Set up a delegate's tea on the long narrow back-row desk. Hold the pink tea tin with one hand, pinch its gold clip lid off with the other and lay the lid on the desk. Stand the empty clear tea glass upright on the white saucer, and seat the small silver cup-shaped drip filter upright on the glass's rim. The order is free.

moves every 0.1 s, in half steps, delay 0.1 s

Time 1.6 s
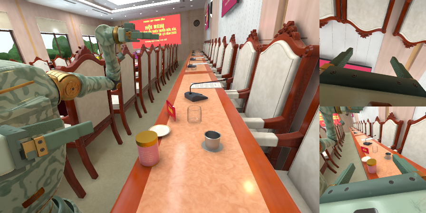C522 R455535315555515582584486447110e396574224 L497493410597513478522499598110e428543463

hold
R505510508500498500500 L500512493498502503500
R513528520499492502500 L503532480493506507500
R524548536500486504500 L507558467489512514500
R532564546499482506500 L510578454486518519500
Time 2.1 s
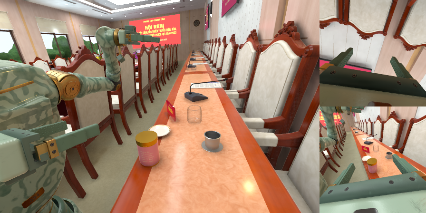C522 R457539317551516584586487450110e396575225 L498497408596516475524503597110e427544463

R537574554497480508500 L512592446482520524500
R539580558497478508500 L510596443480520525500
R541582559497478508500 L511598441480522525500
R541582559497478508500 L511598441480522525500
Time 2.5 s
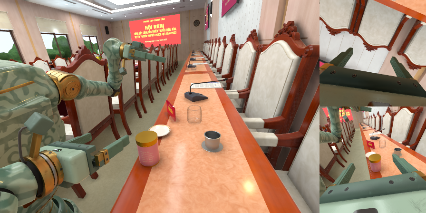C522 R464553327539519590592491462110e400579233 L500514398589526462534518592110e425553461

R541580559497478508500 L508598441480522525500
R541580559499478506500 L508598441480522525500
R542578557499480506500 L510598443480522525500e490532486
R539576555497480508500 L510596443481522526500e494528487
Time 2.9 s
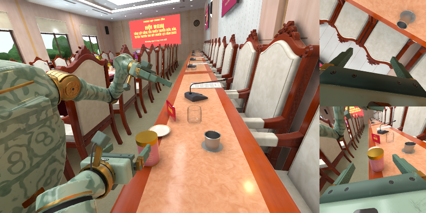C522 R472570339524522595597495477110e408581244 L502535385576534444543538582110e423562458

R532564546499482506500 L506592445481522526500e499530483
R525548535498488503500 L501582449480522525500e502530482
R515530521498492503500 L495566459487522520500
R506512509 L489544469498522515500
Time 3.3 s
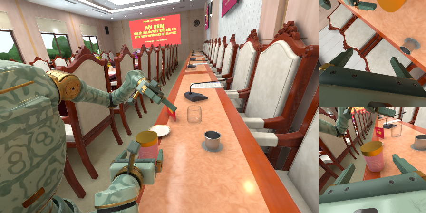C522 R480585350510524597600499490110e415580256 L503556373557537427546559566110e423568454

R501502503500500500500 L483528478512524507500
L482520484523524500500
R498498499 L481516488528526496500
L480512490528526496500
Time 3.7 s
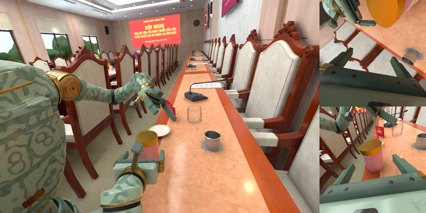C522 R480586351509524597600500491110e416580258 L500561369544545423553556563110e426564456

L479510492528526496500
L478510493528526496500
L478508493529526495500
L478506493529526495500
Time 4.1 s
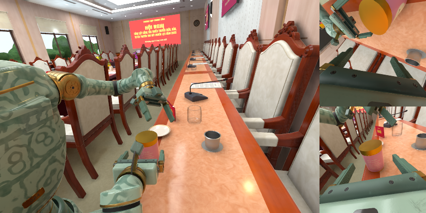C522 R480586350509524597600500491110e416580258 L496565367530562427568540562110e432552459

L477506495528524496500e529426502
L478504498528524496500e529450495
L476504501528526496500
L476504501528526496500
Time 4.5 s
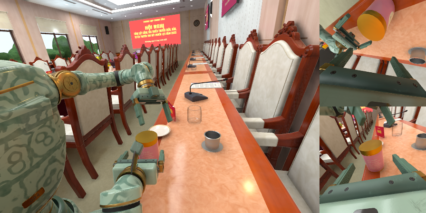C522 R480586350509524597600500491110e416580258 L491566366520575437579525555110e438538459

L477502500528526496500
L477502500528526496500
L477502500528526496500
L477502500529524495500
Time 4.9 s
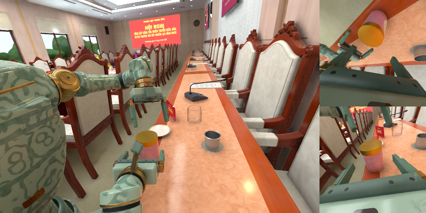C522 R480586350509524597600500491110e416580258 L487567366512586450589513543110e446541455

L477500500528524496500
L478500501528524496500
L483500501523520498500
L486500500518516497500
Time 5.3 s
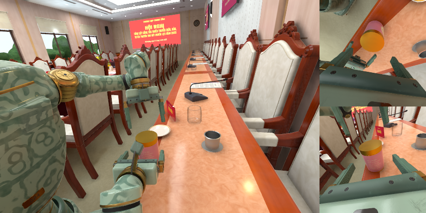C522 R480586350509524597600500491110e416580258 L482567366507594467596502528110e454542448

L490500501513510499500
hold
hold
R500500504 L499502502500500500494
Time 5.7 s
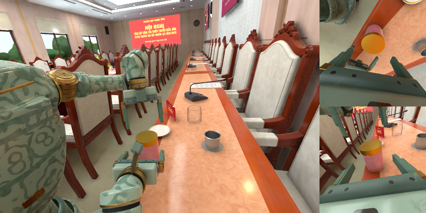C522 R480586350509524597600500491110e416580258 L481567367507596474597500523110e457541445

R501504517 L497518501
R502510534 L494538501
R503516549 L494550501
R502518558 L494550501
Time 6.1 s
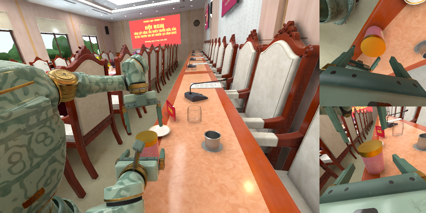C522 R480587355509524597600500491110e417580260 L481572367506596474597500523104e456542446

R502518560 L497544501
R503518559 L497536501
R503514549 L500522500
R501510536
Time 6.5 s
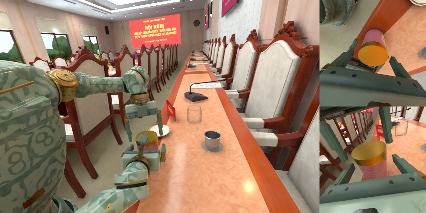C522 R481591366509524597600500491110e419580270 L480580367506596473597500523104e454545448

R500506519
hold
hold
hold
R500498500
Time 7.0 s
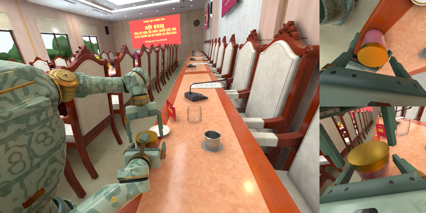C522 R481593371509524597600500491110e419580275 L480582367506596473597500523104e453546448

L497498501
hold
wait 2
R500498500500500500460 L500498500500500500460
R498498499500500500460 L500498500500500500460
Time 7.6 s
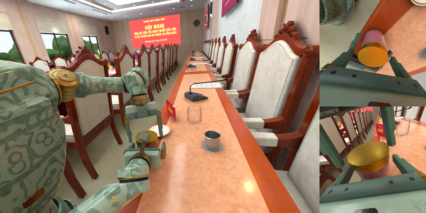C522 R481593371509524597600500491110e419580275 L480581367506596473597500523104e453545448

R498498499500500500460 L498498499500500500460
R500500500500500500460 L497498501500500500490
R500500500500500500490 L497498501500500500490
R500500500500500500490 L497498501500500500490
R501500498500500500490
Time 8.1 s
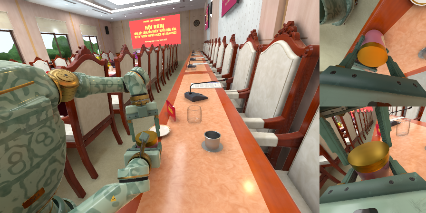C522 R481592371509524597600500491079e420580275 L480581367507596473597500523081e453545448

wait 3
R500502500 L497494501
R500504500 L497484501
L497474501499500502500
R501504498 L498474499
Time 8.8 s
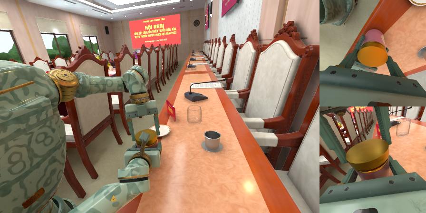C522 R481592371508524597600500491079e420580275 L480579367507596473597499523081e453545448

L498474499
L498474499
L498470499
L500462500
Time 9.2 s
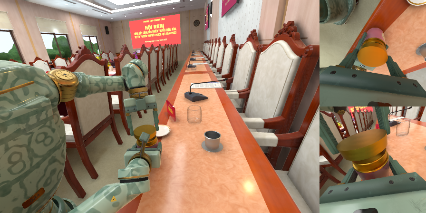C522 R481592371509524597600500491079e420579275 L480574367506596473597500523081e455543447

L500466500
L500482500
hold
hold
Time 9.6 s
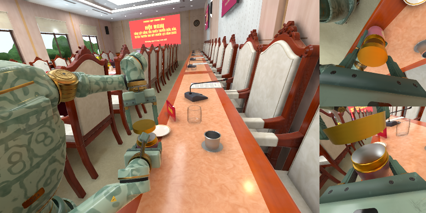C522 R481592371509524597600500491079e420579275 L480569367506596473597500523081e456542446

L521492501500496500500
L546484503500492500500
L573478501500486500500
L589478497500482500500
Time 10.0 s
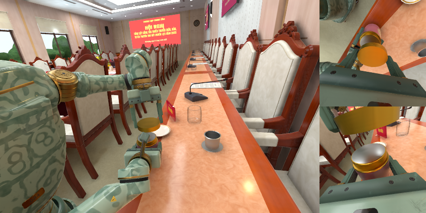C522 R481592371509524597600500491079e420579275 L484567367507596473597501526081e458541445

L601488490500478500500
L604504480501474498500
L597528466499472497500
L584548456499470497500
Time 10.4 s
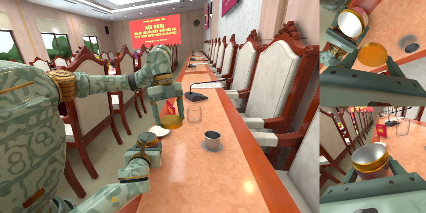C522 R481592371509524597600500491079e420580275 L504565365510596475592501540081e465541436

L568566448501472498500e526542436
L554576444501474498500
L543584442501476498500
L539584444499478497500e514532447
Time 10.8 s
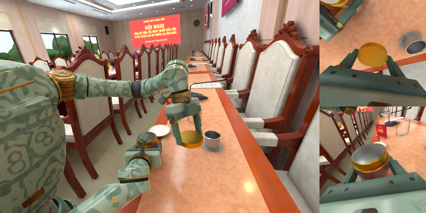C522 R481592371509524597600500491079e419579275 L520580353515596478581500558081e471548423

L532574452498482499500e512518458
L524564461498484499500e508514465
L516558475
L510556485
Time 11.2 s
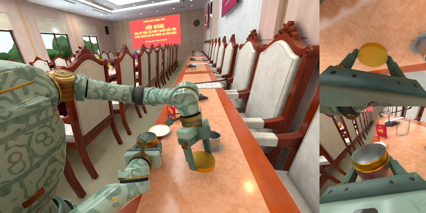C522 R481592371509524597600500491079e420579275 L526595344518596480573500568081e474552414

L504548493
L499536497500498500500
L497526501e498504503
L500520500e500498504
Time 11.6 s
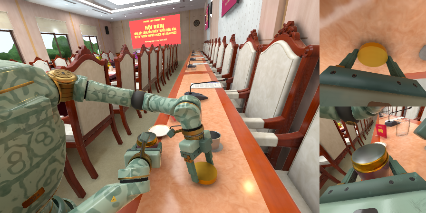C522 R481592371509524597600500491079e419579275 L527604343518596480573500569081e473557411

L500510500e501498503
L499506502500500500500
hold
hold
R499502502498500499531 L497502501499500502529
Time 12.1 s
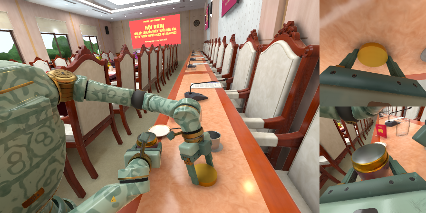C522 R481592371509524597600500491079e420579275 L527605343519596480573499569081e473556411

R499500502 L498500499
L500498500
hold
hold
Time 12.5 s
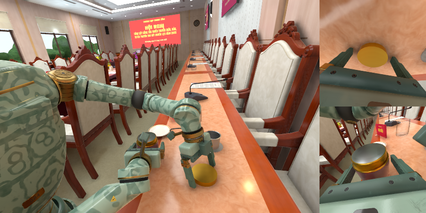C522 R481593371509524597600500491110e420580275 L527605343519596480573500569110e473556411

R498498496 L498494499
R497496479 L496478502
R495492455 L494458506501504498500
R492484429 L493440512504510498500
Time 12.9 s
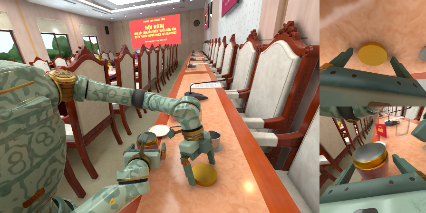C522 R481592368509525597600500491110e419580273 L527602343519596480573500568110e473556412

R489480413 L494430517506516499500
R482478408e472508428 L497430527508522498500
R477478412 L499436532511530497500
R477482427 L499438535514536497500
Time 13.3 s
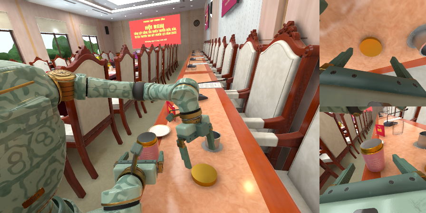C522 R478588350509525596600500490110e416581259 L526589348518597482581495558110e475548415

R480488445 L501436536514536497500
R488494471 L502438539514536497500
L500442545515534495500
L501448550515536495500
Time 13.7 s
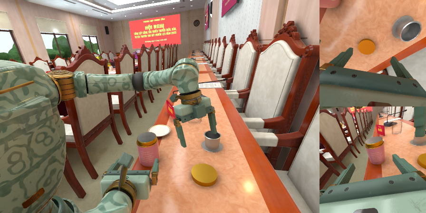C522 R475586341509524597600500491110e411581250 L527576356516598488593489535110e475537419

L503452556514536497500
L502462558514536497500
L503470559514534497500
L503476559515534495500
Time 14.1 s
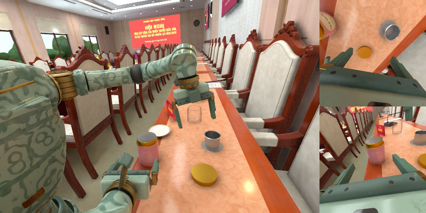C522 R475586341509524597600500491110e411581250 L527568367517598493598484508110e473529425

L503482559515534495500
L502486560515536495500
L503488563514536497500
L505492567514534497500
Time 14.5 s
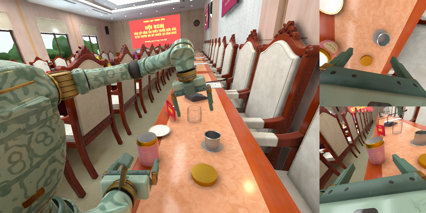C522 R475586341509524597600500491110e411581250 L528564380519598499597482481110e470525431

L506496570517534496500
L506498570515534495500
L504500569515536495500
L505502564515536495500
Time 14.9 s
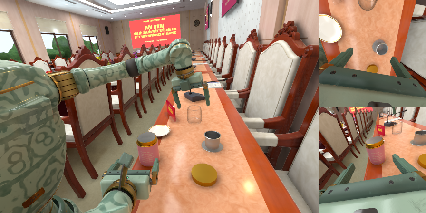C522 R475586341509524597600500491110e411581250 L529563392521598504590483459110e465523438

L505502560515534495500
L503504556514534497500
L503506556514534497500
L504510561515536495500
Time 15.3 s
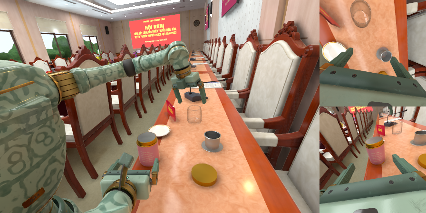C522 R475586341509524597600500491110e411581250 L531564406525596508574486434110e460523444

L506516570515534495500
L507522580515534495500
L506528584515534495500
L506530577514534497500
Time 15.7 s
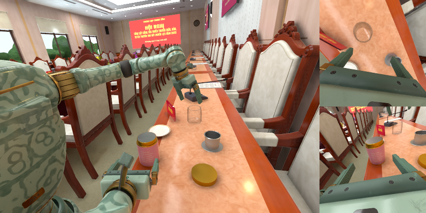C522 R475586341509524597600500491110e411581250 L532568421530595511554492416110e454524450

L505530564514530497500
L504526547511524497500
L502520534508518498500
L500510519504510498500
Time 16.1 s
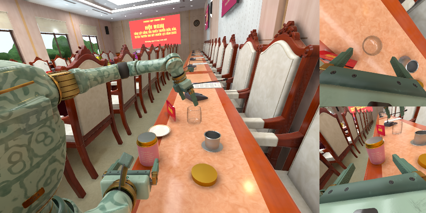C522 R475586341509524597600500491110e411581250 L533574434534593512536499407110e448527455

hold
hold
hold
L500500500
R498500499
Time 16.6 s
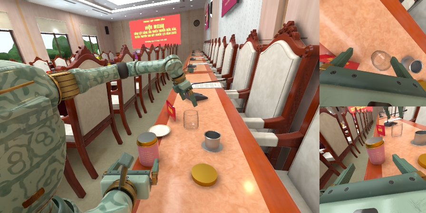C522 R475586341509524597600500491110e411581250 L533575435535593512533500406110e446527456

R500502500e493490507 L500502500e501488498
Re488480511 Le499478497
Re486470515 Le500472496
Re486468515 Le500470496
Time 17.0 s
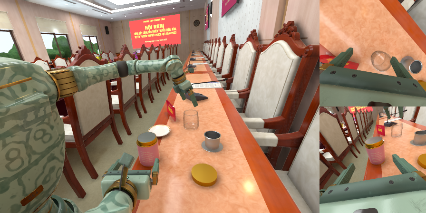C522 R475586341509524597600500491110e410579251 L533576435535593512533500406110e447525455

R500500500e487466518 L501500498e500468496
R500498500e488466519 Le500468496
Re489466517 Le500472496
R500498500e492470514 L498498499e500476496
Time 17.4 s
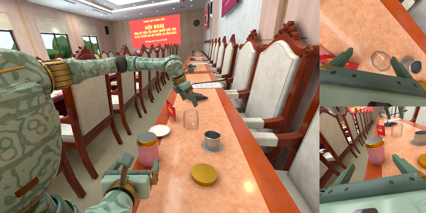C522 R475586341509524597600500491110e408572255 L533576435535593512533500405110e447518454

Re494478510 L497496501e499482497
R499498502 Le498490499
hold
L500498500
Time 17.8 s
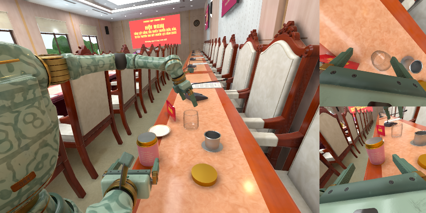C522 R475586341509525597600500491110e406567257 L533576435535593512533500405110e446514454

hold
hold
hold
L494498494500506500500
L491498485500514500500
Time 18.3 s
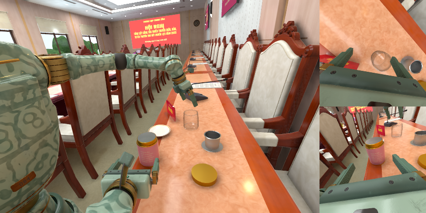C522 R475586341509525596600500491110e406567257 L533576435535593512533500405110e447514454

L486496477500522500500
L484496473502528501500
L482496472502530501500
L482498472500528500500
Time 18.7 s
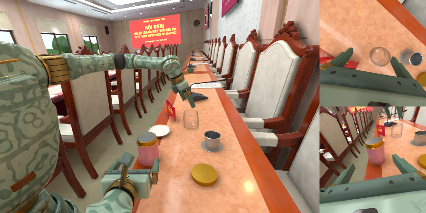C522 R475586341509525596600500491110e406567257 L531575431536593507519500402110e445514455

L484498476500524500500
L487498483499518502500
L494498491
hold
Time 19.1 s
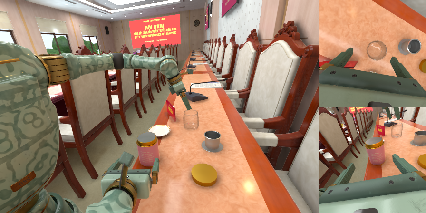C522 R475586341509525596600500491110e406567257 L528575426536593501502501400110e443514456

hold
hold
L494498487
L490498475
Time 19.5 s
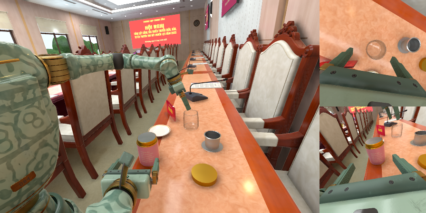C522 R475586341509525596600500491110e406567257 L528575426536593500501500400110e443514456

L492500479
hold
hold
L497498501
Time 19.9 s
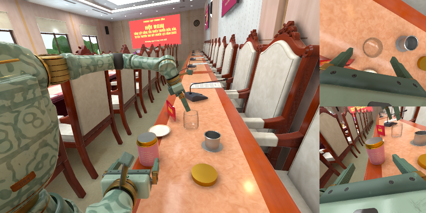C522 R475586341509525596600500491110e406567257 L526575422536593500501500400110e443514456

hold
L500500500500502500496
L506514501
L512532500500500500500
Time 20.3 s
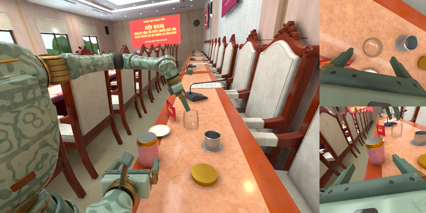C522 R475586341509525596600500491110e406567257 L526575422536593500500500400108e443514456

L519548500
L522554499
L522558499
L521556501
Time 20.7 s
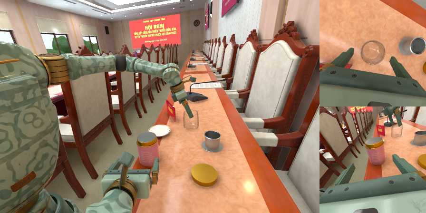C522 R475586341509525596600500491110e406567257 L530586422536593500500500400106e447517453

L518546502501500498500
L513532501
L507516500
hold
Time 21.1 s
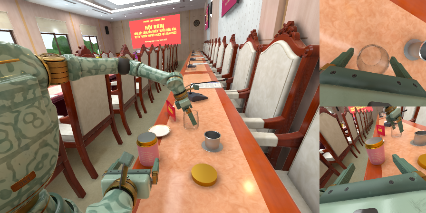C522 R475586341509525596600500491110e406567257 L534595422536593500500500400106e451520450

hold
hold
L498498499500500500464
hold
hold
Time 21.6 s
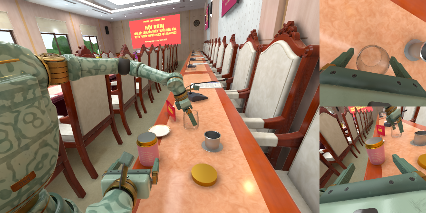C522 R475586341509525596600500491110e406567257 L534595422536593500500500400092e451521449

hold
hold
L499498502500500500492
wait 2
L498490499
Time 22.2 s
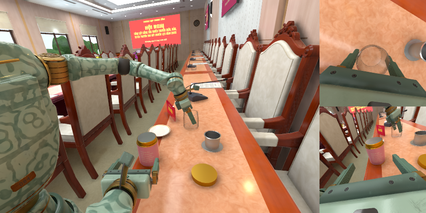C522 R475586341509525596600500491110e406567257 L534595422536593500500500400078e451521449

L498474499
L494454494
L484442488
L466448472
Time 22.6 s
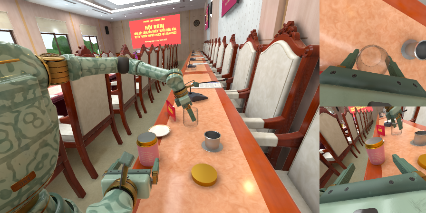C522 R475586341509525596600500491110e406567257 L534590422536593501500501400078e450519450

L444472453
L424494448
L412504456
L407506479
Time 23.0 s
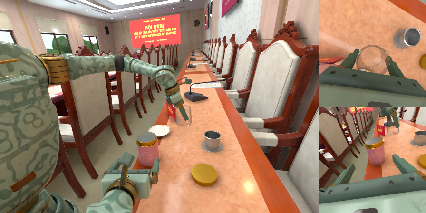C522 R475586341509525597600500491110e406567257 L521584413537593501500501400078e445517454

L404506503
L407506520
L414504531
L428504533
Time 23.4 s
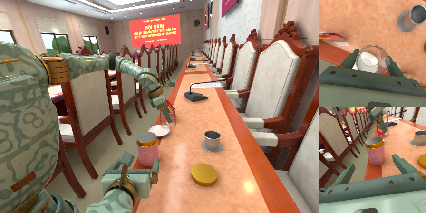C522 R475586341509525597600500491110e406567257 L504585413537593500500500400078e434515462

L444504529502500501500e447492524
L464502520e465498514
L485500509
R500498500501500498500
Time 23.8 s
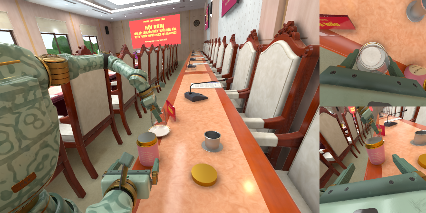C522 R475586341509525596600500491110e407568257 L492586419536593501500501400078e423513466

R498500499
hold
R498498499
L498506499
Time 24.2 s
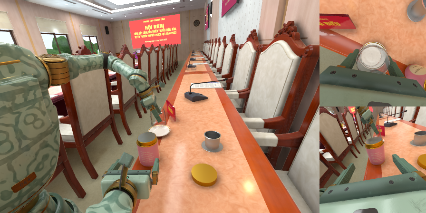C522 R475586341509524597600500491110e406568257 L492586419536593501500501400078e423513467

L497522501
L497530501
L497528501
L498520499
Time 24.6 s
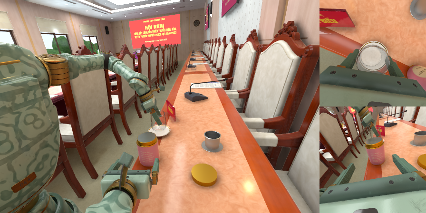C522 R475586341509524597600500491110e406568257 L492591419536593500500500400078e424513466

L500516500
L500512500
L497506501
hold
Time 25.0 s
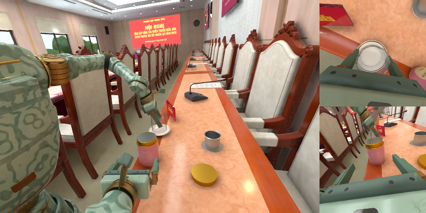C522 R475586341509524597600500491110e406568257 L492593419536593500500500400078e425514466

hold
L499502502502500501533
L499498502
hold
hold
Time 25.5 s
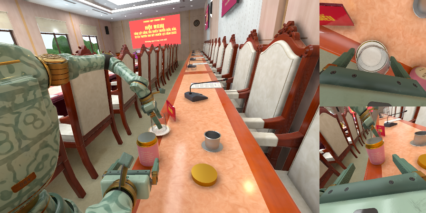C522 R475586341509524597600500491110e406568257 L492594419536593500500500400110e425514466

hold
L498496499
L494480499
L491460499
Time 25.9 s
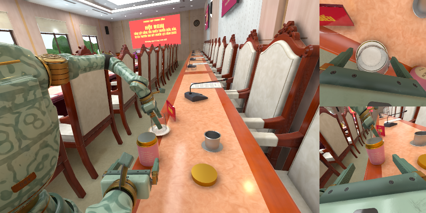C522 R475586341509524597600500491110e406568257 L492593419536593501500501400110e425514466

L493434496
L501422487
L535442467498502499500
L570474449498504499500
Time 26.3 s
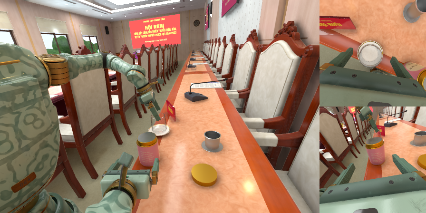C522 R475586341509524597600500491110e406568257 L492579417536593501500501400110e422512467

L590498439
L591506437501502498500e598512448
L590508439499504497500e591508441
L592504440
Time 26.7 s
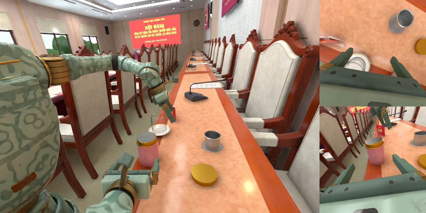C522 R475586341509524597600500491110e406568257 L510579405537593500498500400110e439515459

L590510439499504497500
L592508440
L585510443
L581508447499502497500
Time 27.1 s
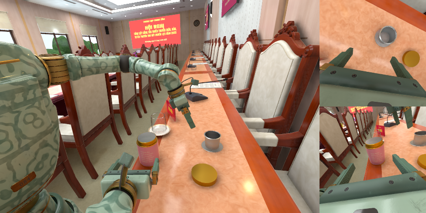C522 R475586341509524597600500491110e406568257 L529581392537593498496500400110e455517445

L565506456
L549504467499502497500
L527502484
hold
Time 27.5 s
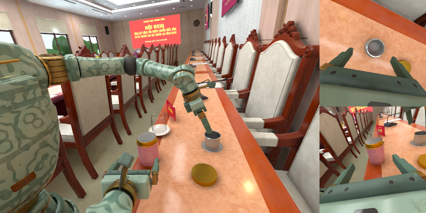C522 R475586341509524597600500491110e406568257 L541582384538592498494500400110e465519432

hold
hold
hold
L504514498500500500482
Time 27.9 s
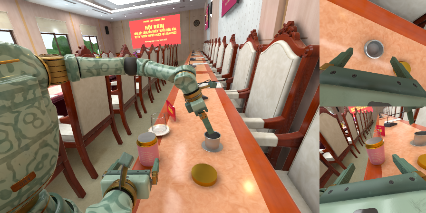C522 R475586341509524597600500491110e406568257 L542582384538592498494500400110e466520431

L509532494
L515546491
L520552491
L521554497
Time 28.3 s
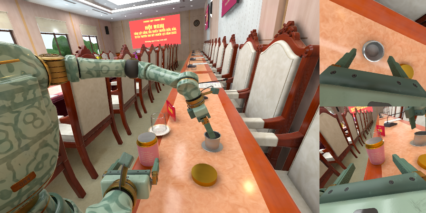C522 R475586341509524597600500491110e406568257 L544590382538592498494500400092e467522428

L520552498
L517542499
L513530499
L506516501
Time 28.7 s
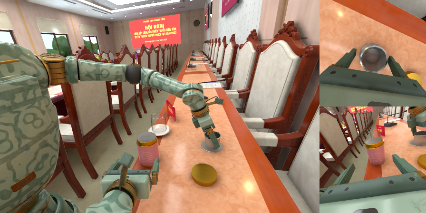C522 R475586341509524597600500491110e406568257 L548600382538592498494500400092e469528422

hold
hold
L498498499
L498500499500500500462
hold
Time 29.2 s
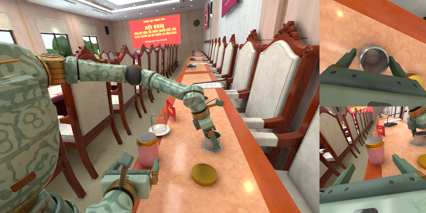C522 R475586341509524597600500491110e406568257 L549601382538592498494500400092e469529420

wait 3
L500498500500500500497
hold
hold
L499494502
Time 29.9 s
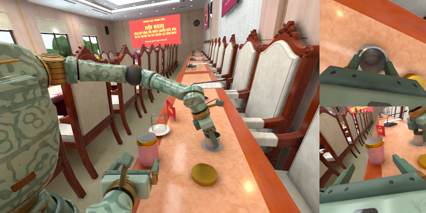C522 R475586341509524597600500491110e406568257 L549601382538592498494500400057e469529420

L497478501
L498458499
L498430499
L494412501
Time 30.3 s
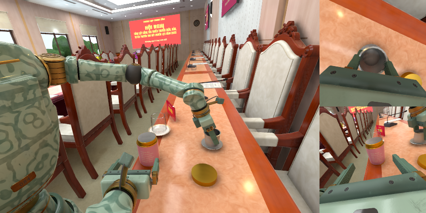C522 R475586341509524597600500491110e406568257 L549597382538592498494500400057e469527421

L481402512
L462408523
L437432541
L418460552
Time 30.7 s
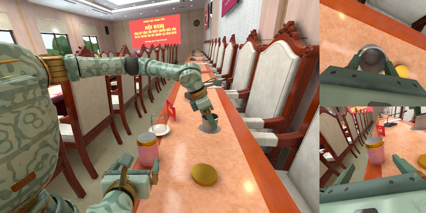C522 R475586341509524597600500491110e406568257 L545579384539592498494500400057e467518429

L406478559
L405484561502500501500
L405488561
L403490560
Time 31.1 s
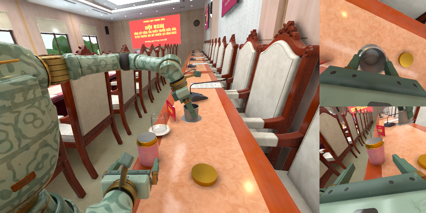C522 R475586341509524597600500491110e406568257 L527572396539592498494500400057e454514447

L402492562
L404494563
L408496560
L414496555
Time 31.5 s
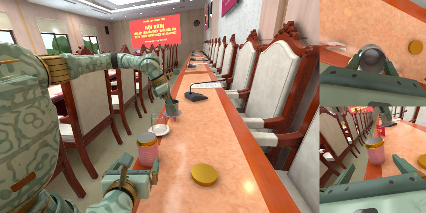C522 R475586341509524597600500491110e406568257 L508570408539592498494500400057e436513461

L429498545
L447500533
L471500517
L489500507
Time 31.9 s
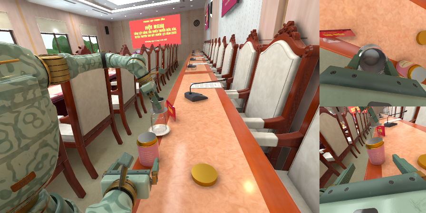C522 R475586341509524597600500491110e406568257 L493570417539592498494500400057e419512468

hold
hold
L502516501
L503532499501500498500
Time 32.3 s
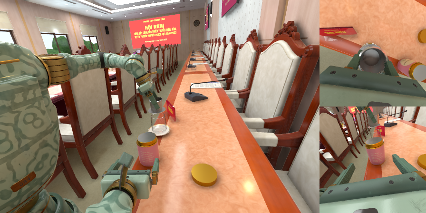C522 R475586341509524597600500491110e406568257 L492570418538592498494500400057e418511468

L503534499
L502524501
L499518502e502506501
L499514502e499508502
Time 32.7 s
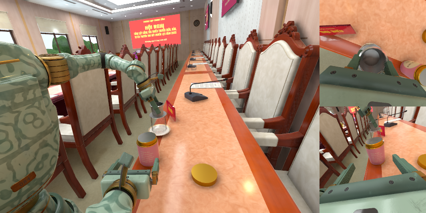C522 R475586341509524597600500491110e406568257 L492577418539592498494500400057e419512468

L500508500
hold
hold
L497500501502500501540
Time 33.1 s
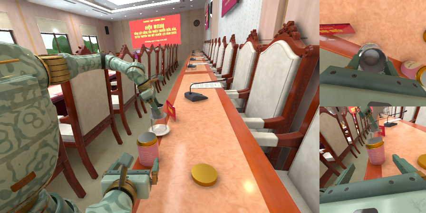C522 R475586341509524597600500491110e406568257 L493578418539592498494500400057e419513468

L497498501502500501540
L500498500500500500540
L500498500500500500513
hold
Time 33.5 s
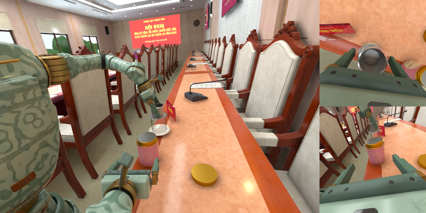C522 R475586341509524597600500491110e406568257 L492578418538592498494500400097e419513468

L497496501
L496484500
L493468500
L488444500
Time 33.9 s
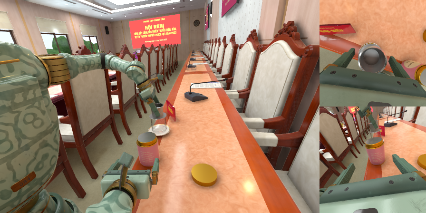C522 R475586341509524597600500491110e406568257 L492576418538592498494500400100e419513468

L484426499
L481418500
L481418500500502500500
L484430499
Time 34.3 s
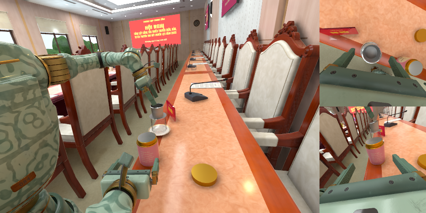C522 R475586341509524597600500491110e406568257 L489561418539592498494501400100e415511469

L488448500e496506502
L493472500e500506500
hold
hold
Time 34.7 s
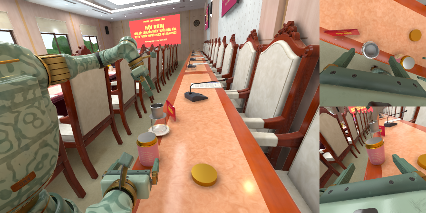C522 R475586341509524597600500491110e406568257 L487552419539592498494501400100e414512469

hold
hold
hold
hold
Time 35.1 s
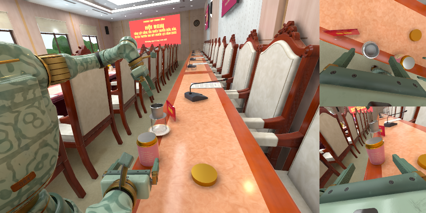C522 R475586341509524597600500491110e406567257 L487552418538592498494501400100e414511469

hold
hold
hold
hold
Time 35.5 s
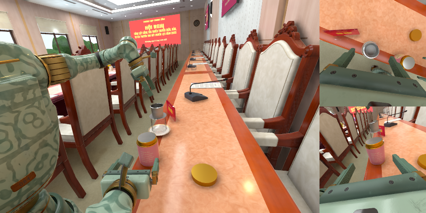C522 R475586341509524597600500491110e406567257 L487552418538592498494501400100e414511469

done
